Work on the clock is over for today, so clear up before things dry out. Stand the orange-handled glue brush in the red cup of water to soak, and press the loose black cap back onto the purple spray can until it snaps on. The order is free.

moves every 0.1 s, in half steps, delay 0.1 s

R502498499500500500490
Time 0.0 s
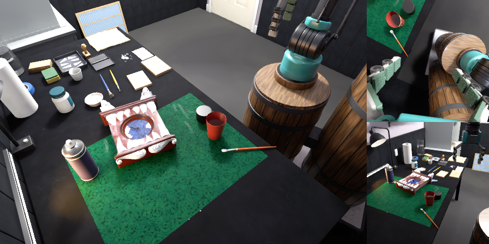C548 R571583424500600500557500582116

R500504496501498502500
R499512489501496502479
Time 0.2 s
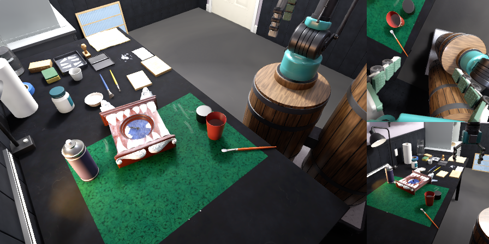C548 R571584423500600500557500582116

R499526478501494506500
R496542465502490508469
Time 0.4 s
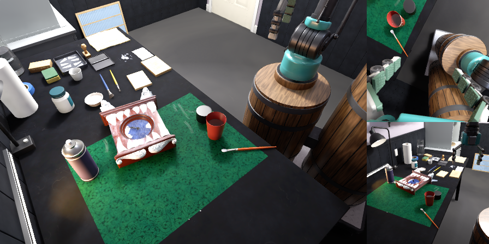C548 R571587421498600501555501583112

R494558453502484512500
R491570443503482514472
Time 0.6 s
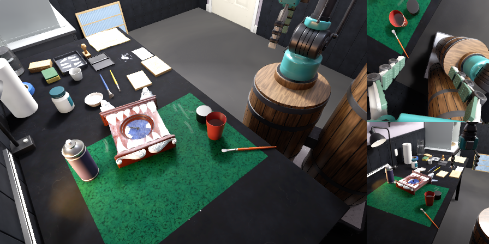C548 R570593416494600502550502586089

R491576440504480516500
R490578439504480516488
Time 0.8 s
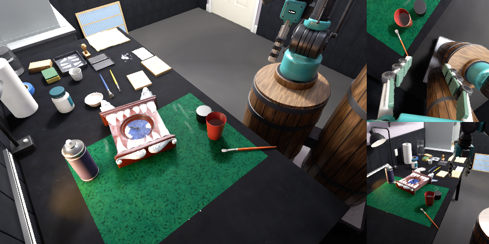C548 R569602410488599503544503590074

R493578439502480515500
R491580440502480515484
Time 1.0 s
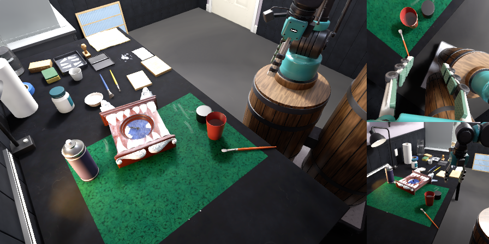C548 R568610403481598503537504593064

R491580443504478516500
R492582445504478516484
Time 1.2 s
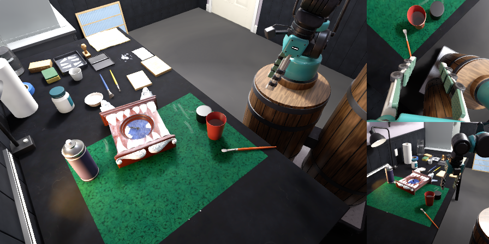C548 R567620397475597503529504596053

R494582446502480515500
R494584448502480515484
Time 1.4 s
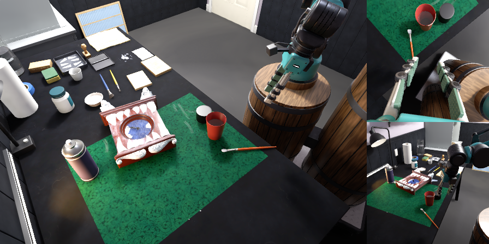C548 R566629391469595503521504598042

R494584453503480514500
R496586456503480514491
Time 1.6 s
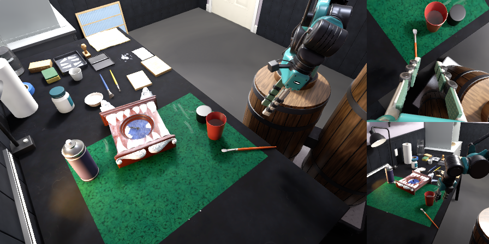C548 R565639386464593502513504599032

R495586459503480514500
R496584465503480514500
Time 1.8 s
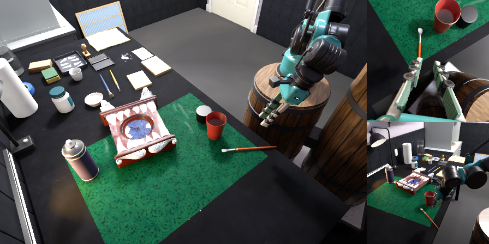C548 R564648381458591500506503600028

R498576471502484512500
R498568480503486510500
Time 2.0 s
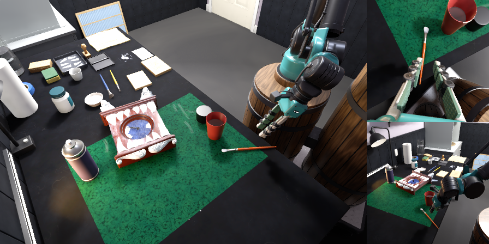C548 R564657378454589498499502600028

R499558487502490508500
R500544493502494503500
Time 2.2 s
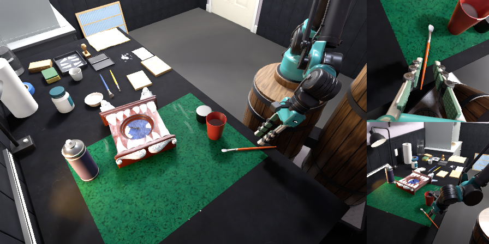C548 R563664376451587497495500600028

R501528497501496502500
R500516500
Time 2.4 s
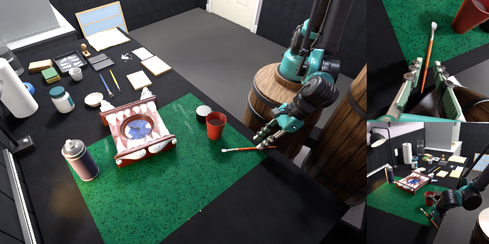C548 R563668376450587497493500600028

hold
R503500501
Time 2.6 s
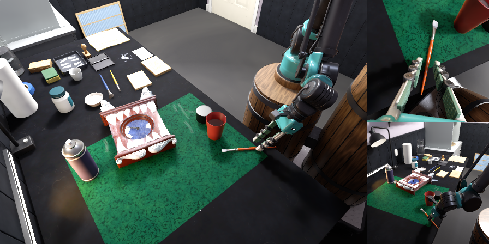C548 R563669376450586497493500600028

hold
hold
hold
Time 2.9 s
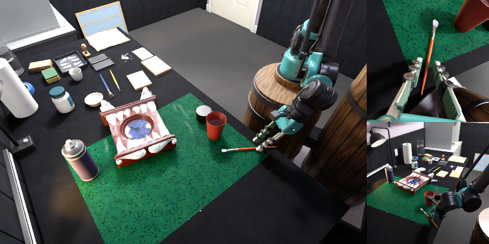C548 R563669376450587497493500600028

hold
R501496502
R502494503
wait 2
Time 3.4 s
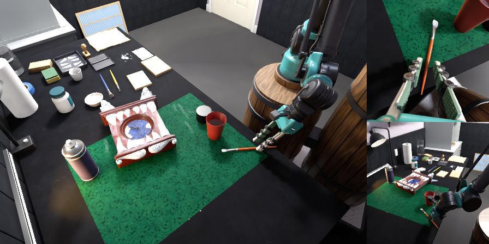C548 R563669376450587497493500600028

hold
R502500499
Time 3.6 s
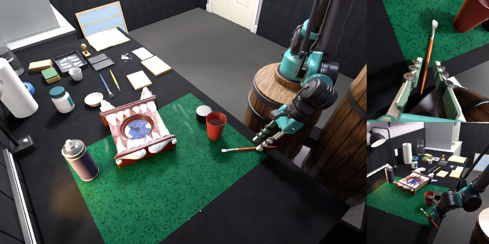C548 R563669376450587497493500600028

R503506501
R501508502500502500500
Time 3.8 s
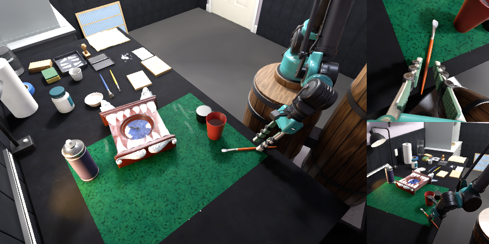C548 R563670376450587497493500600028

R501508502
R500508500
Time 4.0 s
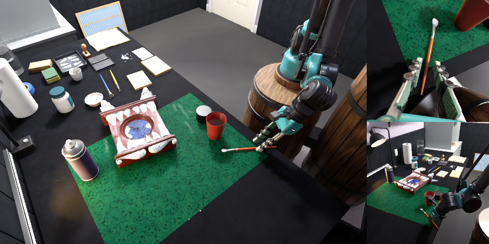C548 R563671376450587497494500600028

R503510501
R503510501
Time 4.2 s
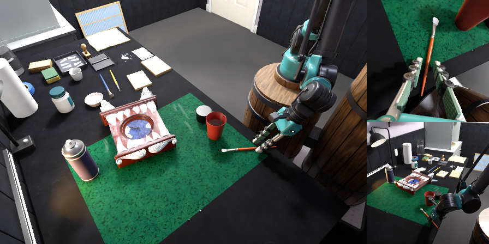C548 R563672376450587497494500600028

R501508502
R501508502
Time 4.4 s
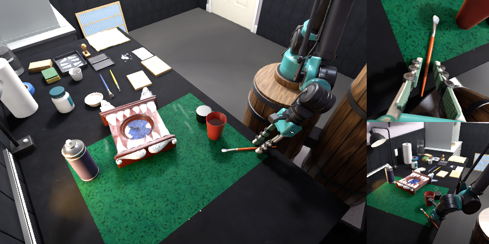C548 R563673376450587497494500600028

R501508502
R501498502
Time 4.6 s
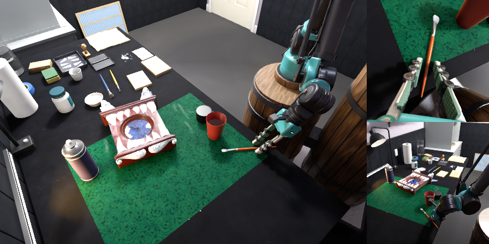C548 R563673376450586497494500600028

hold
hold
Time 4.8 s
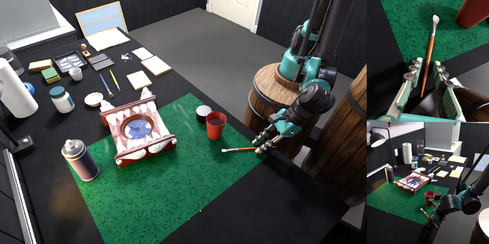C548 R563673376450587497494500600028

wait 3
R502498499500500500490
R502498499500500500490
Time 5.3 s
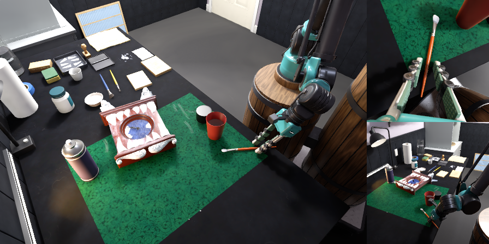C548 R563673376450587497494500600028

R502498499500500500472
R501498502
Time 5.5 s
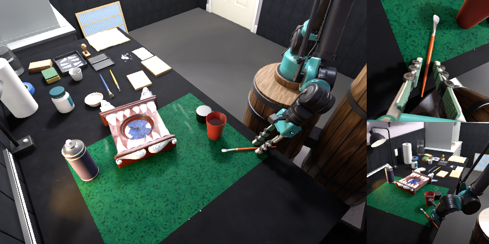C548 R563673376450587497494500600028

hold
hold
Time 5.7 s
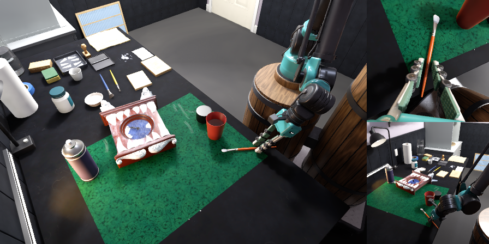C548 R563673376450587497494500600009

hold
hold
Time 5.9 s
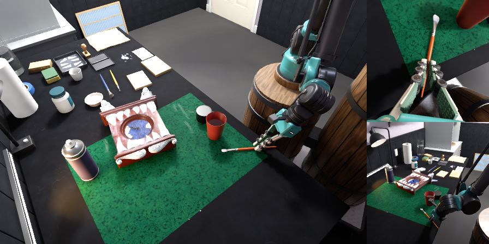C548 R563673376450587497494500600007

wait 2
R500486500498500497500
R500472500496502493500
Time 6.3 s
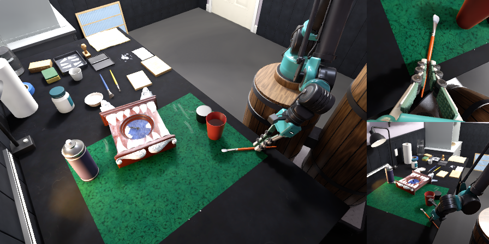C548 R563673376451587497494500600007

R498452501494504485500
R496436500492504477500
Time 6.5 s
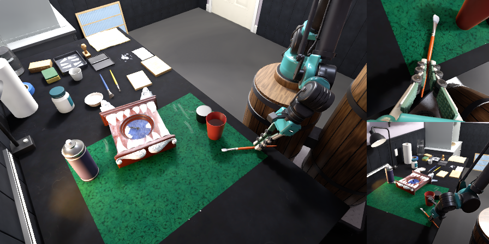C548 R563670376454589496495502600007

R492420502489504472500
R489412504487504468500
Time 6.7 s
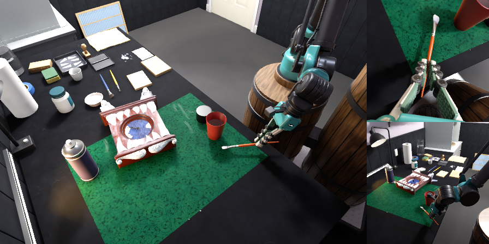C548 R562662376463593494497505600007

R485410506486506467500
R482410508486506467500
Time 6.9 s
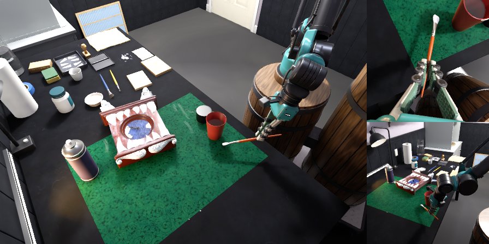C548 R561653376475596490500510600007

R479412512487506466500
R478416517487506466500
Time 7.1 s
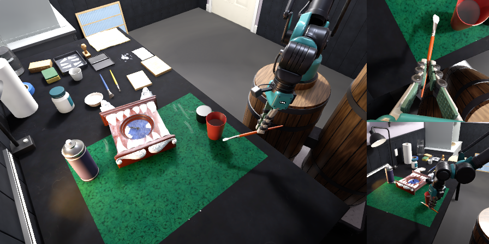C548 R559643377487598486504515599007

R475420521486508464500
R473422525486508464500
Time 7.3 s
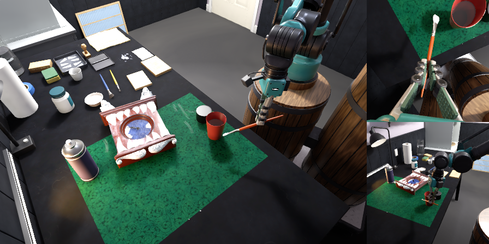C548 R556634379500598482509518598007

R468428532487506466500
R466436538487506466500
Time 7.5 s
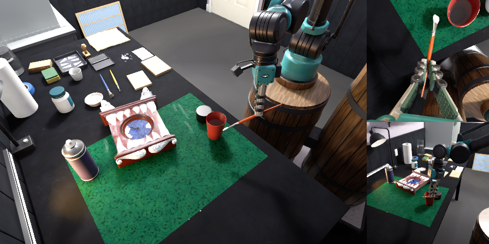C548 R553626382512596477514522597007

R465446543487506466500
R463456549486506464500
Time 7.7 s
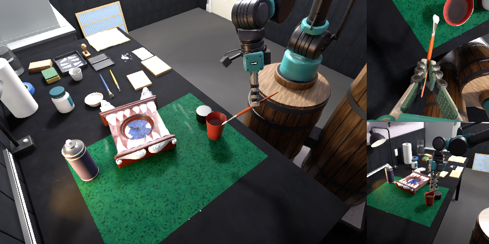C548 R549619386523593471519524595007

R460474551486506464500
R460490551487506466500
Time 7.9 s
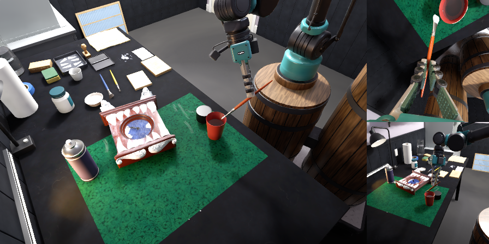C548 R545615391535587466525527593007

R463502544491504468500
R470510536491504473500
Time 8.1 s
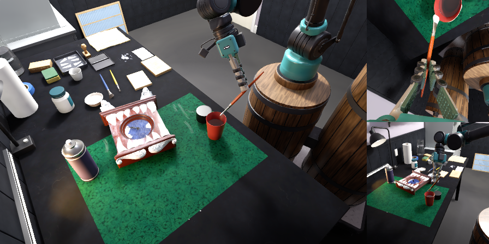C548 R541615397544581461530527591007

R479512524494502481500
R487508514496502489500
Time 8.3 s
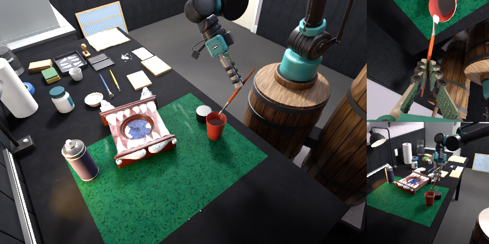C548 R537616400551575458534527590007

hold
R501500502
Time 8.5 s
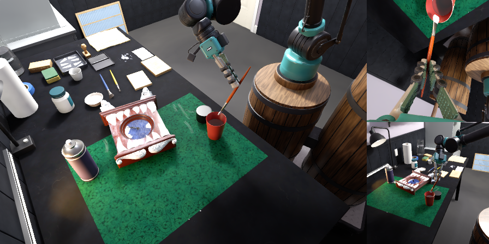C548 R536617401554572457536527589007

hold
hold
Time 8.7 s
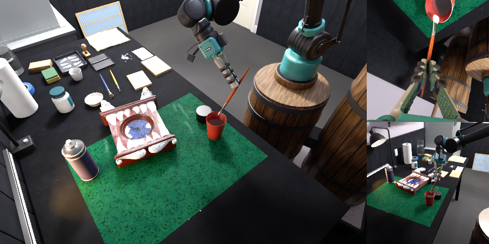C548 R536618401553573457536527589007

R500506500
R497520499
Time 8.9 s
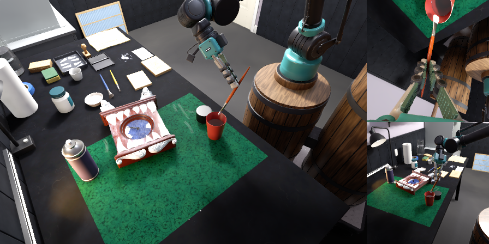C548 R536618401553573457536527589007

R494538497
R489554497
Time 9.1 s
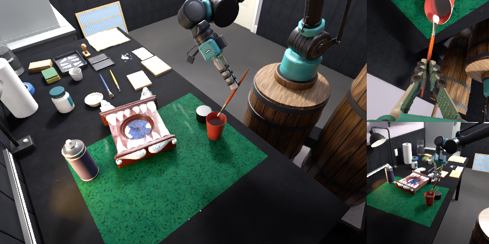C548 R535621401553573457536527589007

R488564495
R486566496
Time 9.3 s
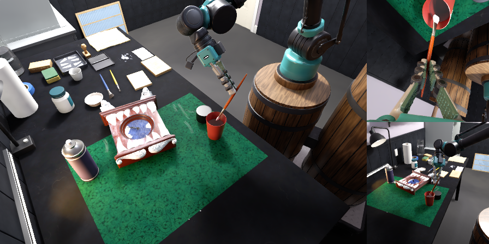C548 R534628400554572456536527589007

R489558497
R492550498
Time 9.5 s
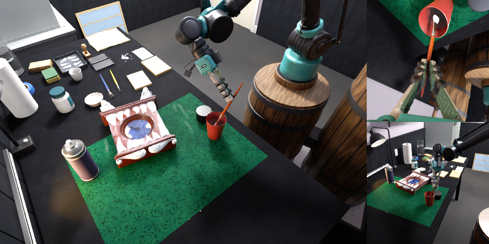C548 R532635400554572456536527589007

R494538497
R495526499
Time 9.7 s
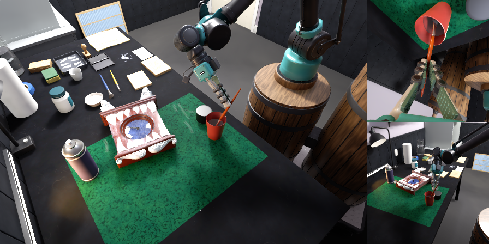C548 R532641399554572457536527589007

R498514501
R500506500500500500528
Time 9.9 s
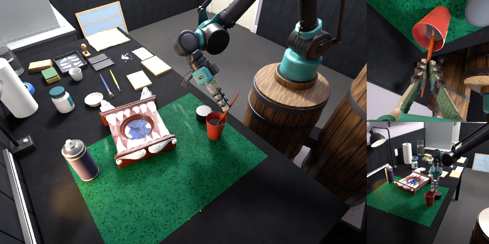C548 R531643399554573457536527589007

hold
hold
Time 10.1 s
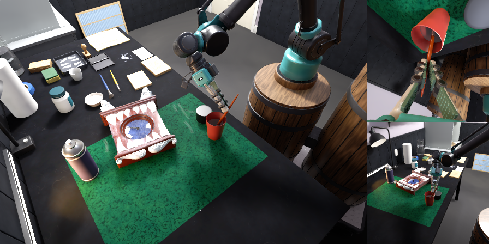C548 R531644399554572457536527589007

hold
hold
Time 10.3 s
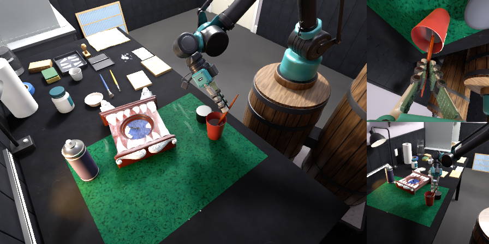C548 R531644399554572457536527589015

hold
hold
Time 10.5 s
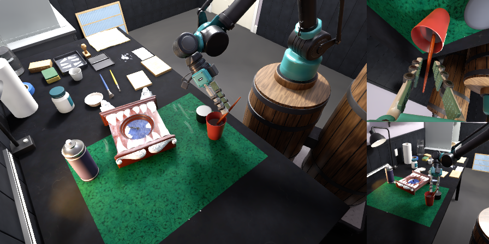C548 R531644399554572457536527589035

hold
hold
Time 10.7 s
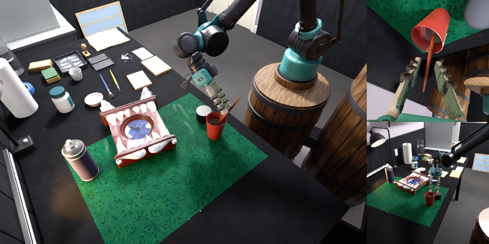C548 R531644399554572457536527589035

hold
R498494504499498503500
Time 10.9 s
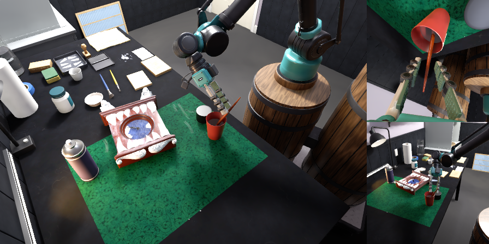C548 R531644399554572457536527589035

R493490508499496505500
R491484512497492511500
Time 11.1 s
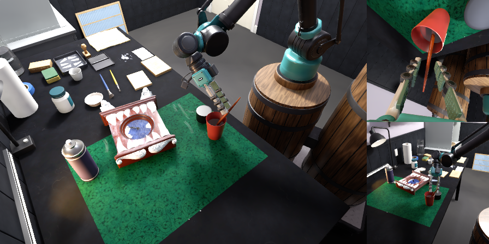C548 R530643399553573457535528590035

R487482514495488519500
R484484516493484525500
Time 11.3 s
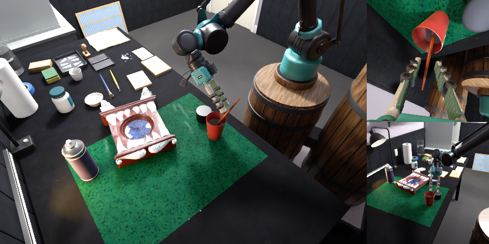C548 R529642401551575458530530590035

R484486516493480527500
R485490518492480530500
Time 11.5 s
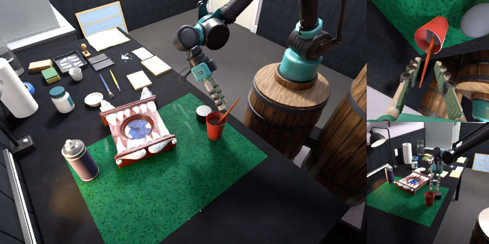C548 R527640402546578459521535591035

R485494518491480533500
R486496520491478533500
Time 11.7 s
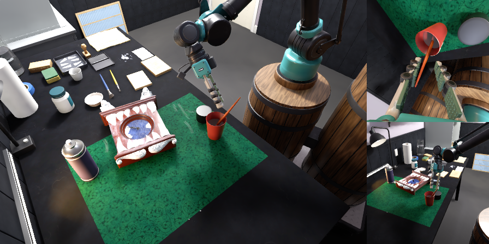C548 R525640404540582460510540591035

R488500519492478530500
R488504519492480530500
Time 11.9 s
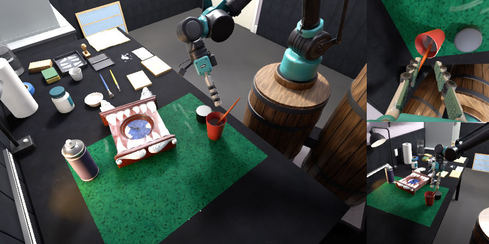C548 R523640406534585460497543590035

R488506519492480530508
R488508519492480530500
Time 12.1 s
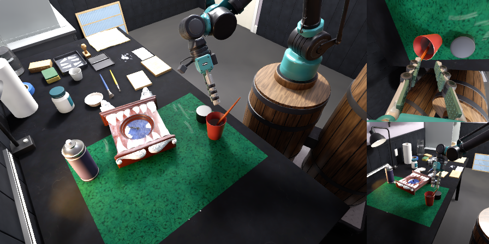C548 R521641408528587460485545588035

R489510518493480532515
R491510517491480533500
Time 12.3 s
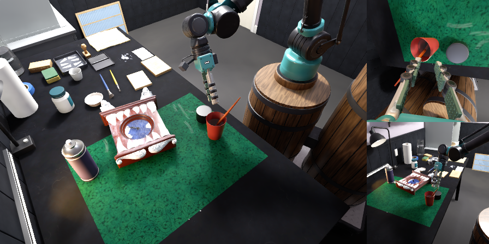C548 R520642410521589459473546585035

R491512517490480531521
R491514517492480530500
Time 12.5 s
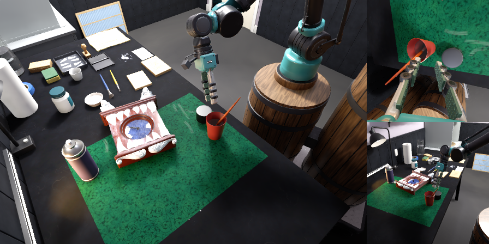C548 R519643412513589457461545581045

R492514514492480530511
R494516513492480530500
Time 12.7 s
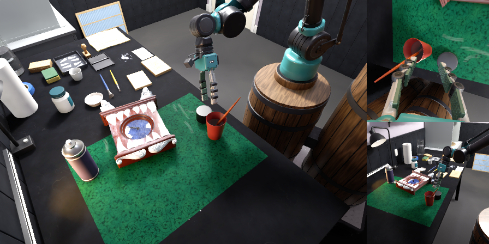C548 R518645413507589455450542576057

R495518512492480530508
R495518512493480532500
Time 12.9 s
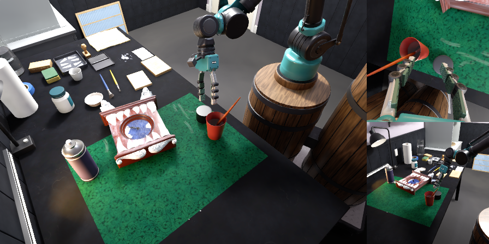C548 R517648415501588452440539570064

R495518512493480532509
R496518509492480530500
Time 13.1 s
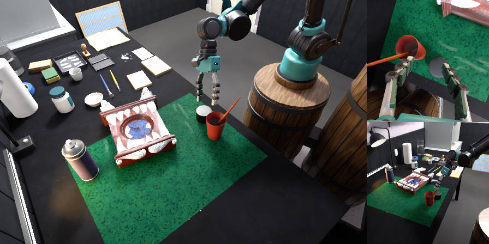C548 R516650416494586449431533564070

R497518506492480530509
R498518508492478530500
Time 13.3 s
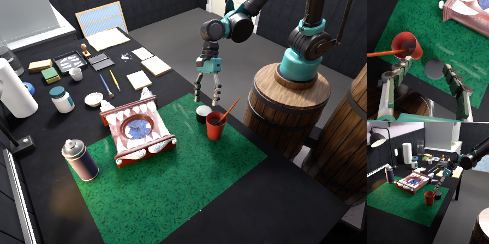C548 R515652417489583446423527558078

R498518508492478530506
R497520506492480530500
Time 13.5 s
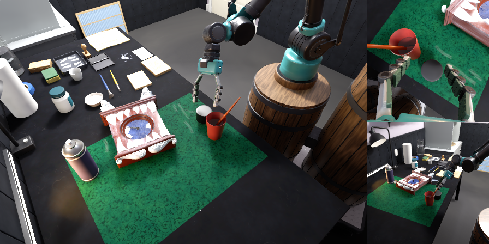C548 R515654418484580442415519550084

R499520505494482529500
R500520504493484525500
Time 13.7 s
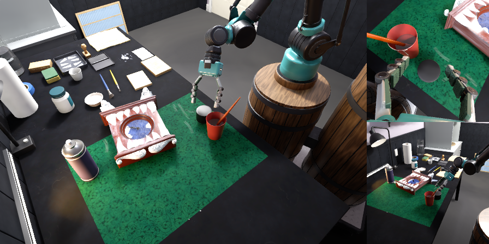C548 R514657418479576438410511543087

R499518503495486519500
R498514501497492511500
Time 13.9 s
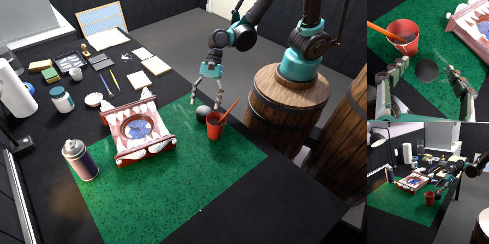C548 R514659418477572435407504538087

R501508502499496505500
R503502501499498503500
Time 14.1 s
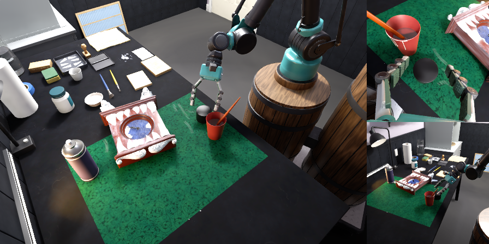C548 R514661418476571434406501535087

hold
hold
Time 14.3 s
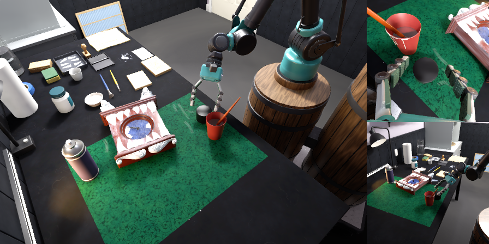C548 R514661419475570433406500535087

R502506499
R502514499
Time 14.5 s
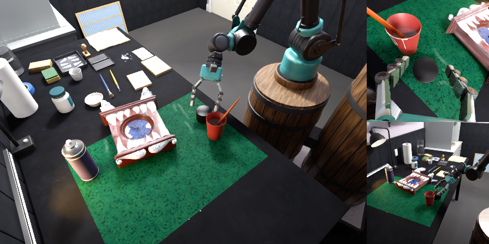C548 R514661418475571434406500535087

R500524500
R503532501
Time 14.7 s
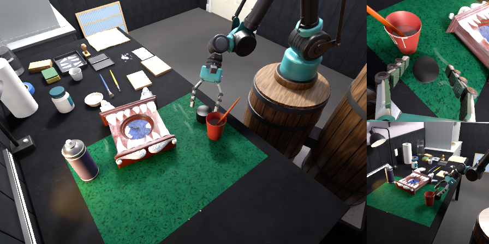C548 R514664418475571434406500535087

R500534500
R502530499500500500487
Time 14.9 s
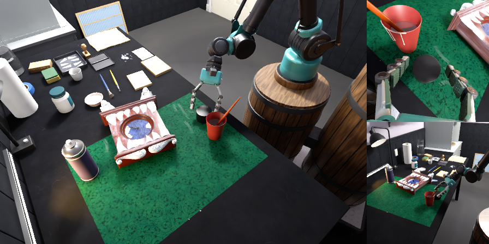C548 R514668418475570433406500535087

R503518501
R501508502
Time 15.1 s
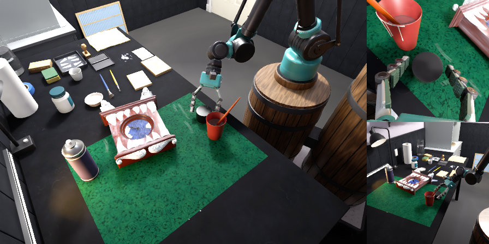C548 R514671418475570433406500535087

R501502502
hold
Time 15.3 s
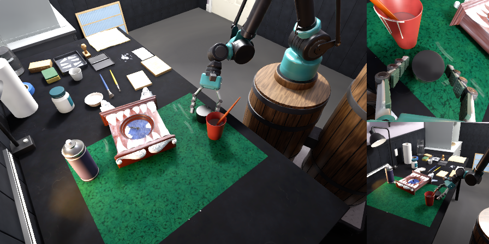C548 R514672418475570433406500535083

hold
R502498499500500500483
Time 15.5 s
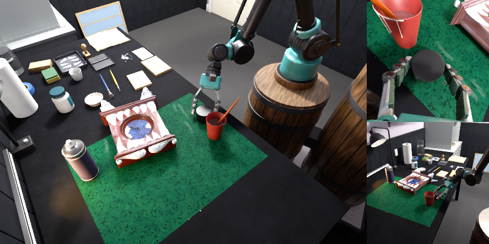C548 R514672418475570433406500535074

hold
hold
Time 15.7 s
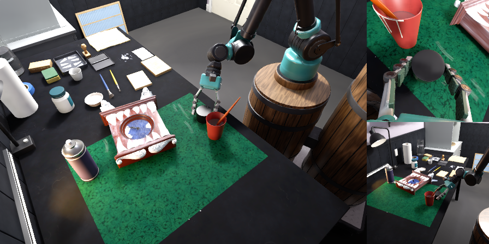C548 R514672418476571433406500535065

hold
hold
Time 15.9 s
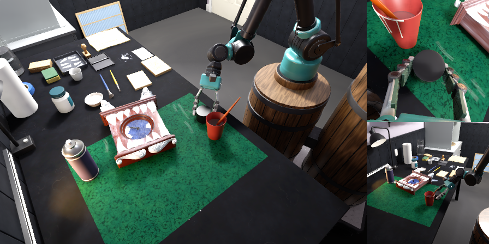C548 R514672418475571433406500535062

hold
R500486500
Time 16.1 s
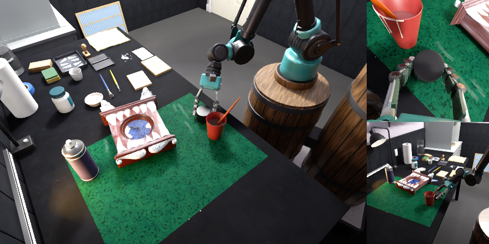C548 R514672418475571433406500535061

R500472500
R499452498500502500500
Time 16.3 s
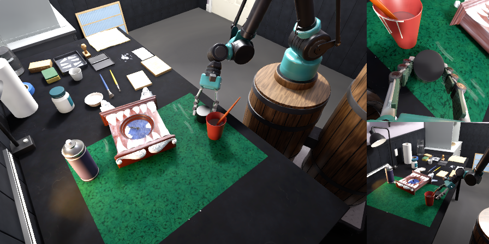C548 R514670418476571434406500535061

R495432496
R490414494498506501500
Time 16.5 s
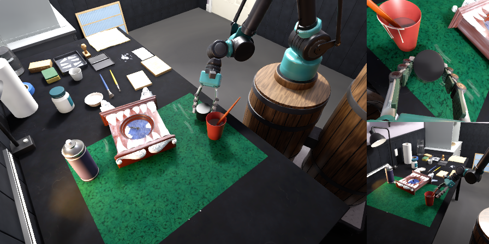C548 R513665418476571434406500535061

R483404491498508501500
R478402485499508503500
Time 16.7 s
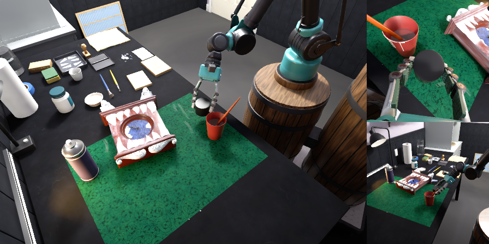C548 R512655417474571435407501537061

R469404478499508503500
R462408473498510501500
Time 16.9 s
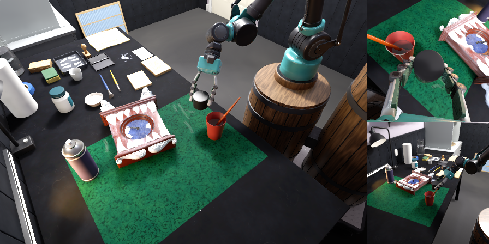C548 R509645415472571436408500540061

R454412471497510502500
R446418466497510502500
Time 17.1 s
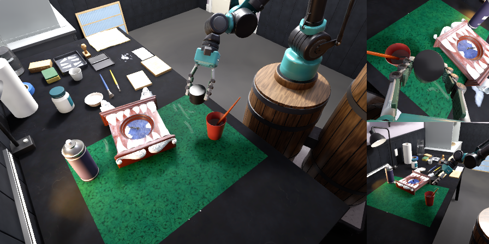C548 R504635413470572437410500543061

R437426462498510501500
R431434456498508501500
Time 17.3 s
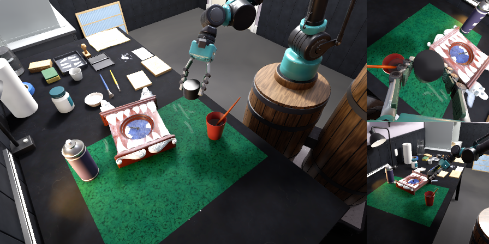C548 R498627409468571437411501546061

R428442454499508503500
R424450451499510503500
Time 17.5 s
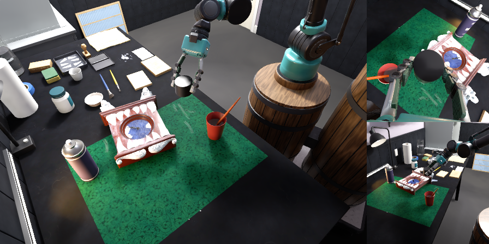C548 R491620404467571438412501548061

R419456452497510502500
R418464450498508501500
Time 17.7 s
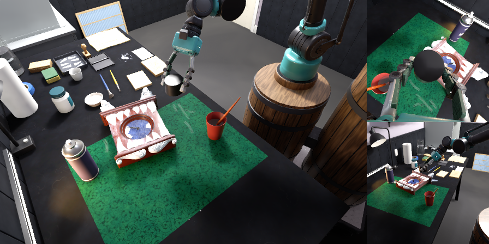C548 R482616399464571440414500551061

R418470450499508503500
R417476448499510503500
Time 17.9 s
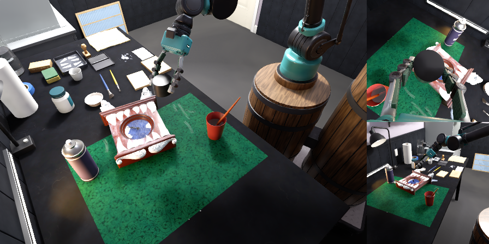C548 R473612393463571441416500554061

R415482447498510501500
R415488447498508501500
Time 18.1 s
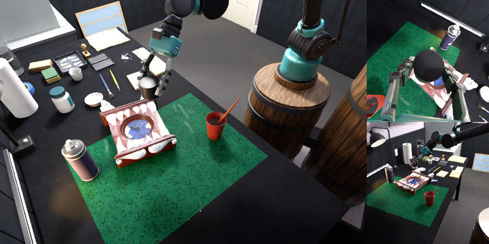C548 R464610387460571442418500557061

R415492447499508503500
R415496447499510503500
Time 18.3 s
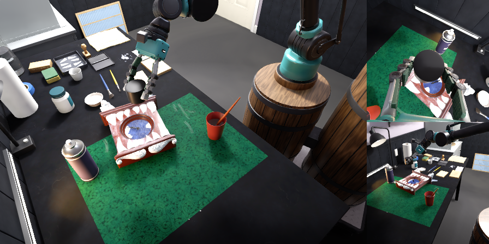C548 R454609382459571443419500559061

R415502447498510501500
R415508447498508501500
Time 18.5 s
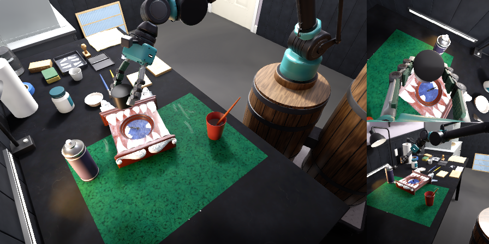C548 R445609376457571445421500562061

R416512449499508503500
R418516450499510503500
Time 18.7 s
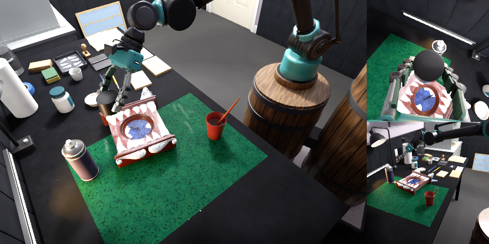C548 R435611370455571446423500564061

R421520451498510501500
R428522454498508501500
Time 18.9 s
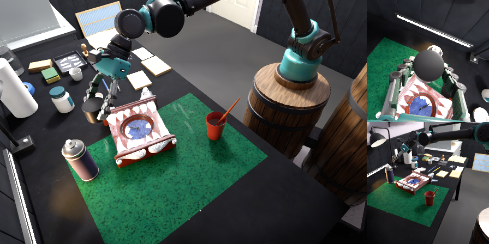C548 R426613365453571448425500567061

R436524461499506503500
R447522468499504503500
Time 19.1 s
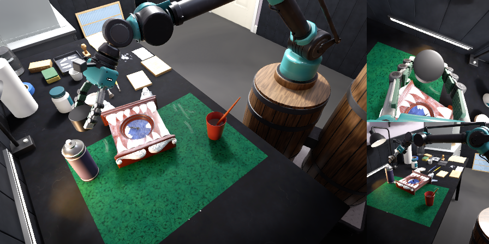C548 R419616360452571449427501569061

R457520474499504503500
R468516481
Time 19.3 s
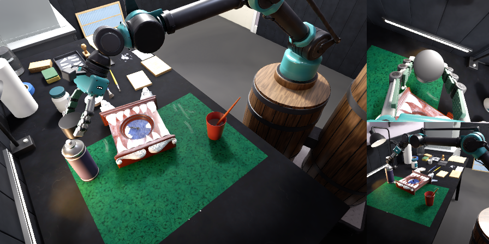C548 R413618356451571449428500569061

R478512485
R486506492
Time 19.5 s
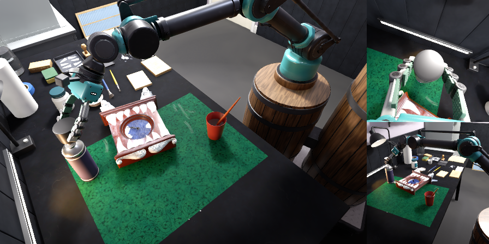C548 R409620354450571450429500570061

R494502494
hold
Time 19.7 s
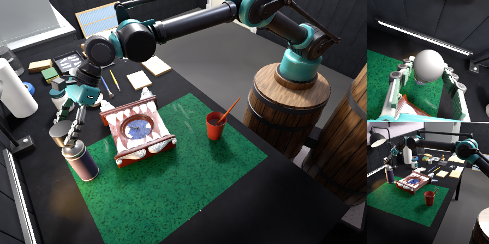C548 R408621353450571450429500570061

hold
hold
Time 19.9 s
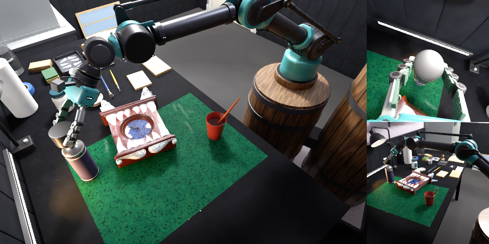C548 R408622353450570450429500570061

hold
hold
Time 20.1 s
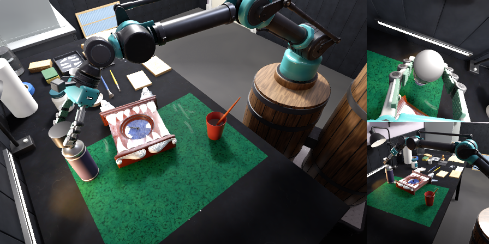C548 R408621353450570450429500570061

R503494501
hold
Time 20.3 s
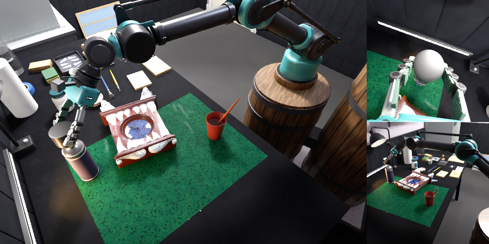C548 R408621353450570450429500570061

hold
hold
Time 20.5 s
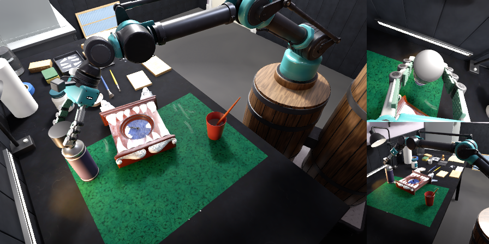C548 R408621353450570450429500570061

R503504501
R503514501
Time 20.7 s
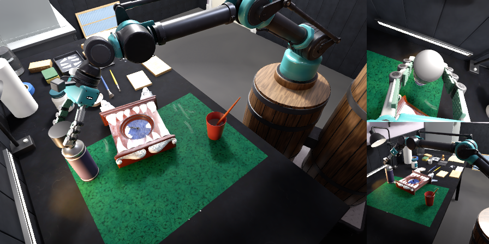C548 R408621353450570450429500570061

R502526499
R502534499
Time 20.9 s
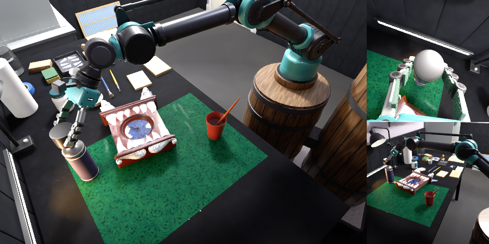C548 R408624353450570449429500570061

R503534501
R504526502
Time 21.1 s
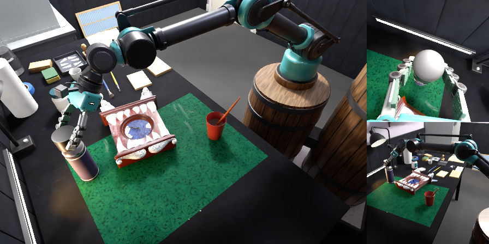C548 R408628353450570449429500570063

R503514501
R503506501499500498514
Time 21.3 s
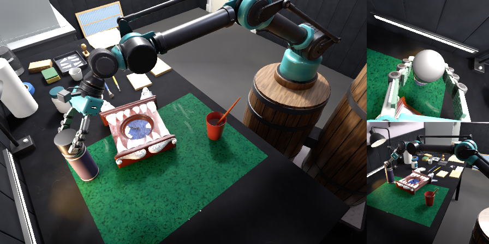C548 R408631353450570449429500570064

hold
R503498501500500500500
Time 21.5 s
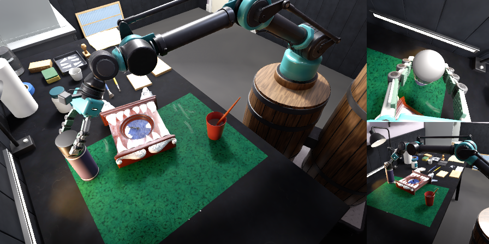C548 R408632353450570449429500570064

hold
hold
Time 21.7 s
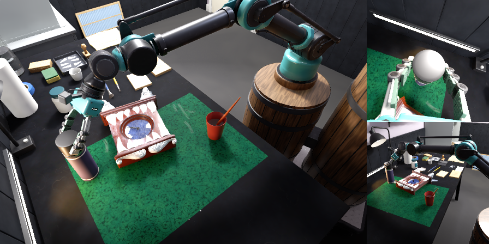C548 R408632353450570449429500570066

hold
hold
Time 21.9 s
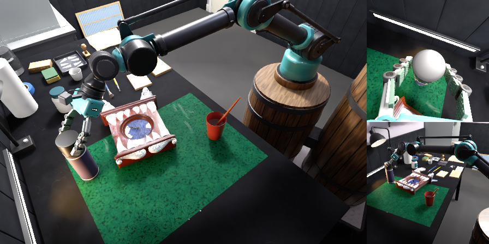C548 R408632353450570449429500570078

hold
R503468501
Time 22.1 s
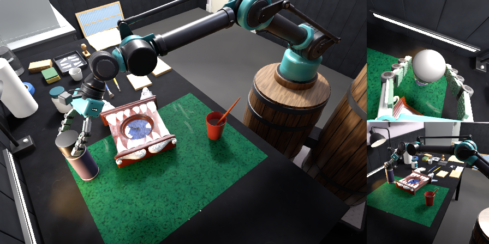C548 R408632353450570449429500570078

R504442502
R505434504
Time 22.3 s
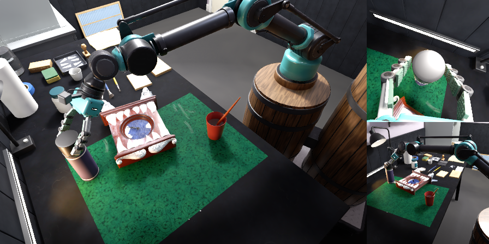C548 R408628353450571449429500570078

R503444505500500500460
R505464504500500500460
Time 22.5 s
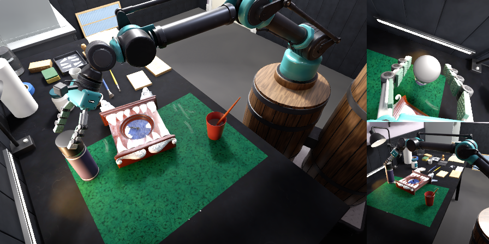C548 R408622353451571450429500570078

R505484504500500500460
R504500502
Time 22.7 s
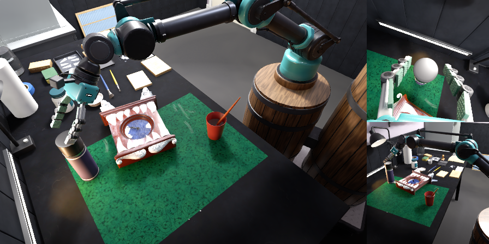C548 R409619354451571450429500570078

R501508502
R503506501499500503460
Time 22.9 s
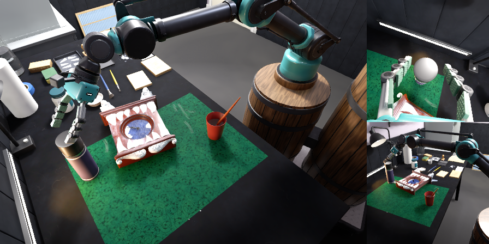C548 R409620354451571450429500570071

R503500501500500500460
R503496501500500500460
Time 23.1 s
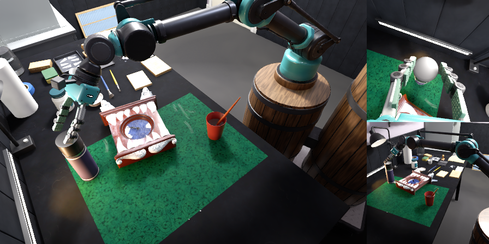C548 R409621354450570449429500570045

R501496502500500500462
hold
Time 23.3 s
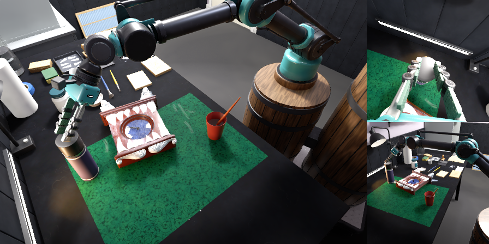C548 R409621354450571450429500570016

hold
hold
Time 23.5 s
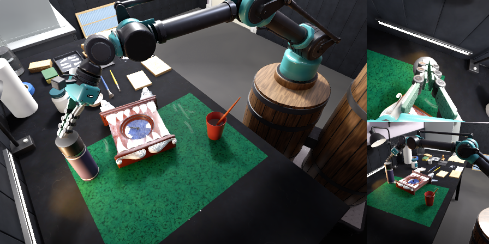C548 R408621354451571450429500570000

hold
R503500501
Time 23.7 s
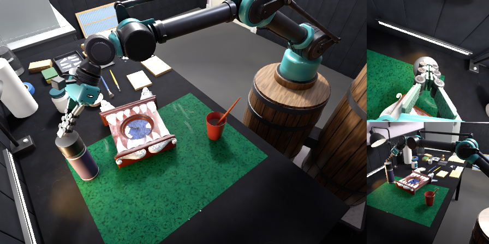C548 R408621354451571450429500570000

R503506501
R502512499
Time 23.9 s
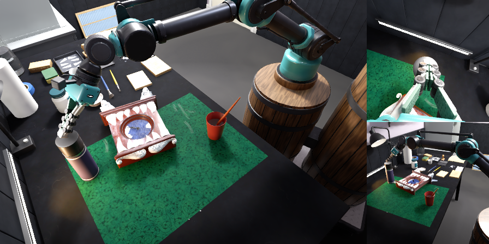C548 R409621354451571450429500570000

R501514497
R501516497
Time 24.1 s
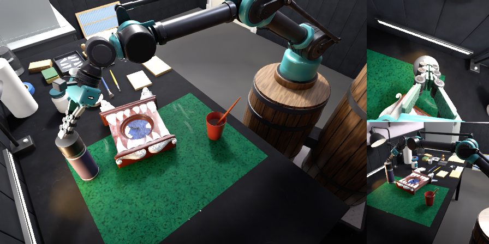C548 R408622354450570449429500570000

R498524497
R498526497
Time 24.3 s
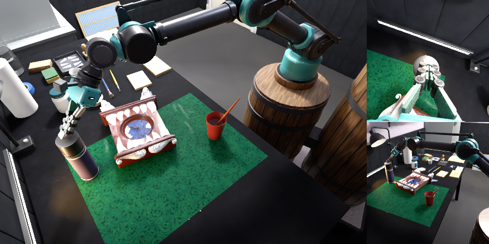C548 R409623354450570449429500570000

hold
hold
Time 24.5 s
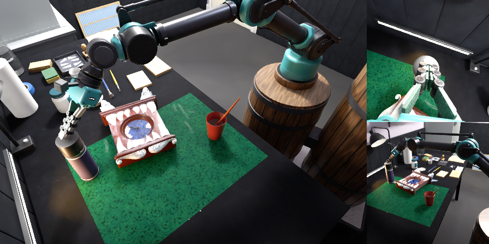C548 R408623354449569449429500570000

R500520496
R501510497502500496540
R503490501502500496540
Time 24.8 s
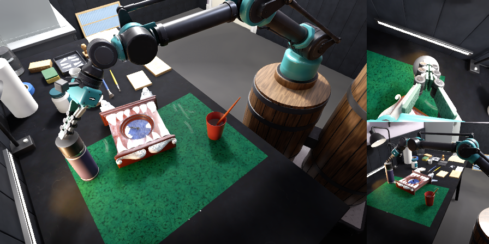C548 R408623354449569449429500570000

R505466504503500498540
R511436512502500499540
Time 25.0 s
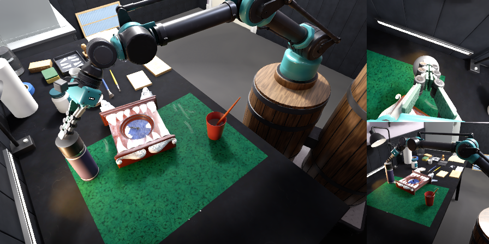C548 R408622354450570449429500570000

R521420520500500500540
R530424529500500500540
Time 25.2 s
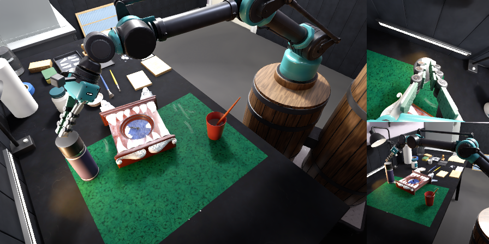C548 R410614355450571450429500570020

R535436533500500500540
R529456530498500501529
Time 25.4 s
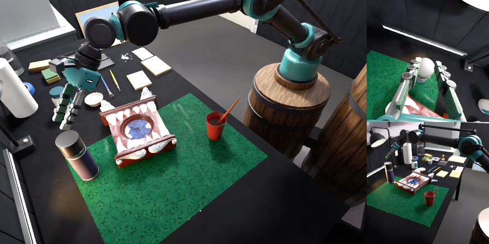C548 R413607359450571450429500570048

R521472520
R512486509500500500500
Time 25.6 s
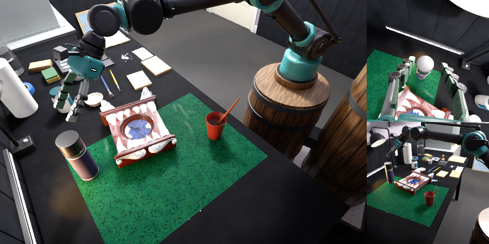C548 R416603362450570449429500570070

R506492503
hold
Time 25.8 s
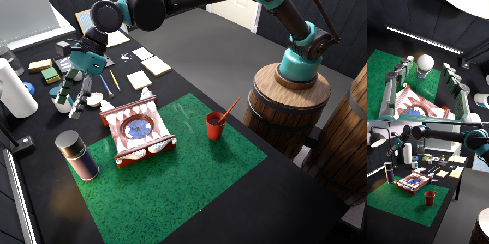C548 R416602362450571450429500570070

hold
hold
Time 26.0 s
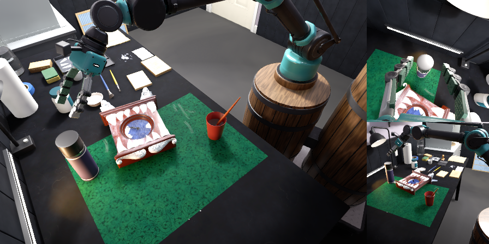C548 R416602362450571450429500570070

hold
hold
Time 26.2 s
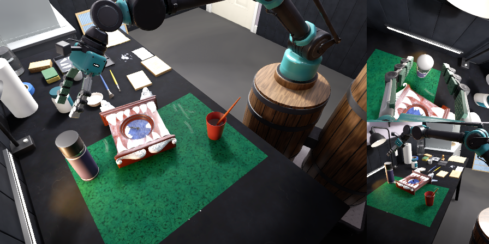C548 R416602362450571450429500570070

hold
hold
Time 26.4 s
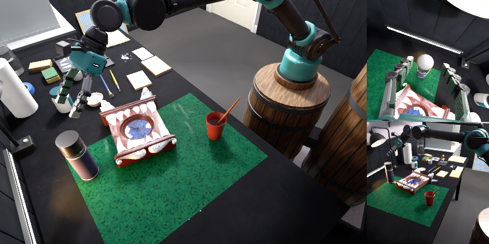C548 R416602362450571450429500570070

hold
hold
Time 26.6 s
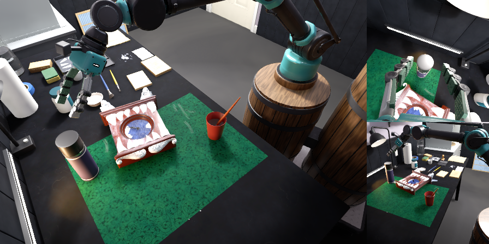C548 R416602362450571450429500570070

done
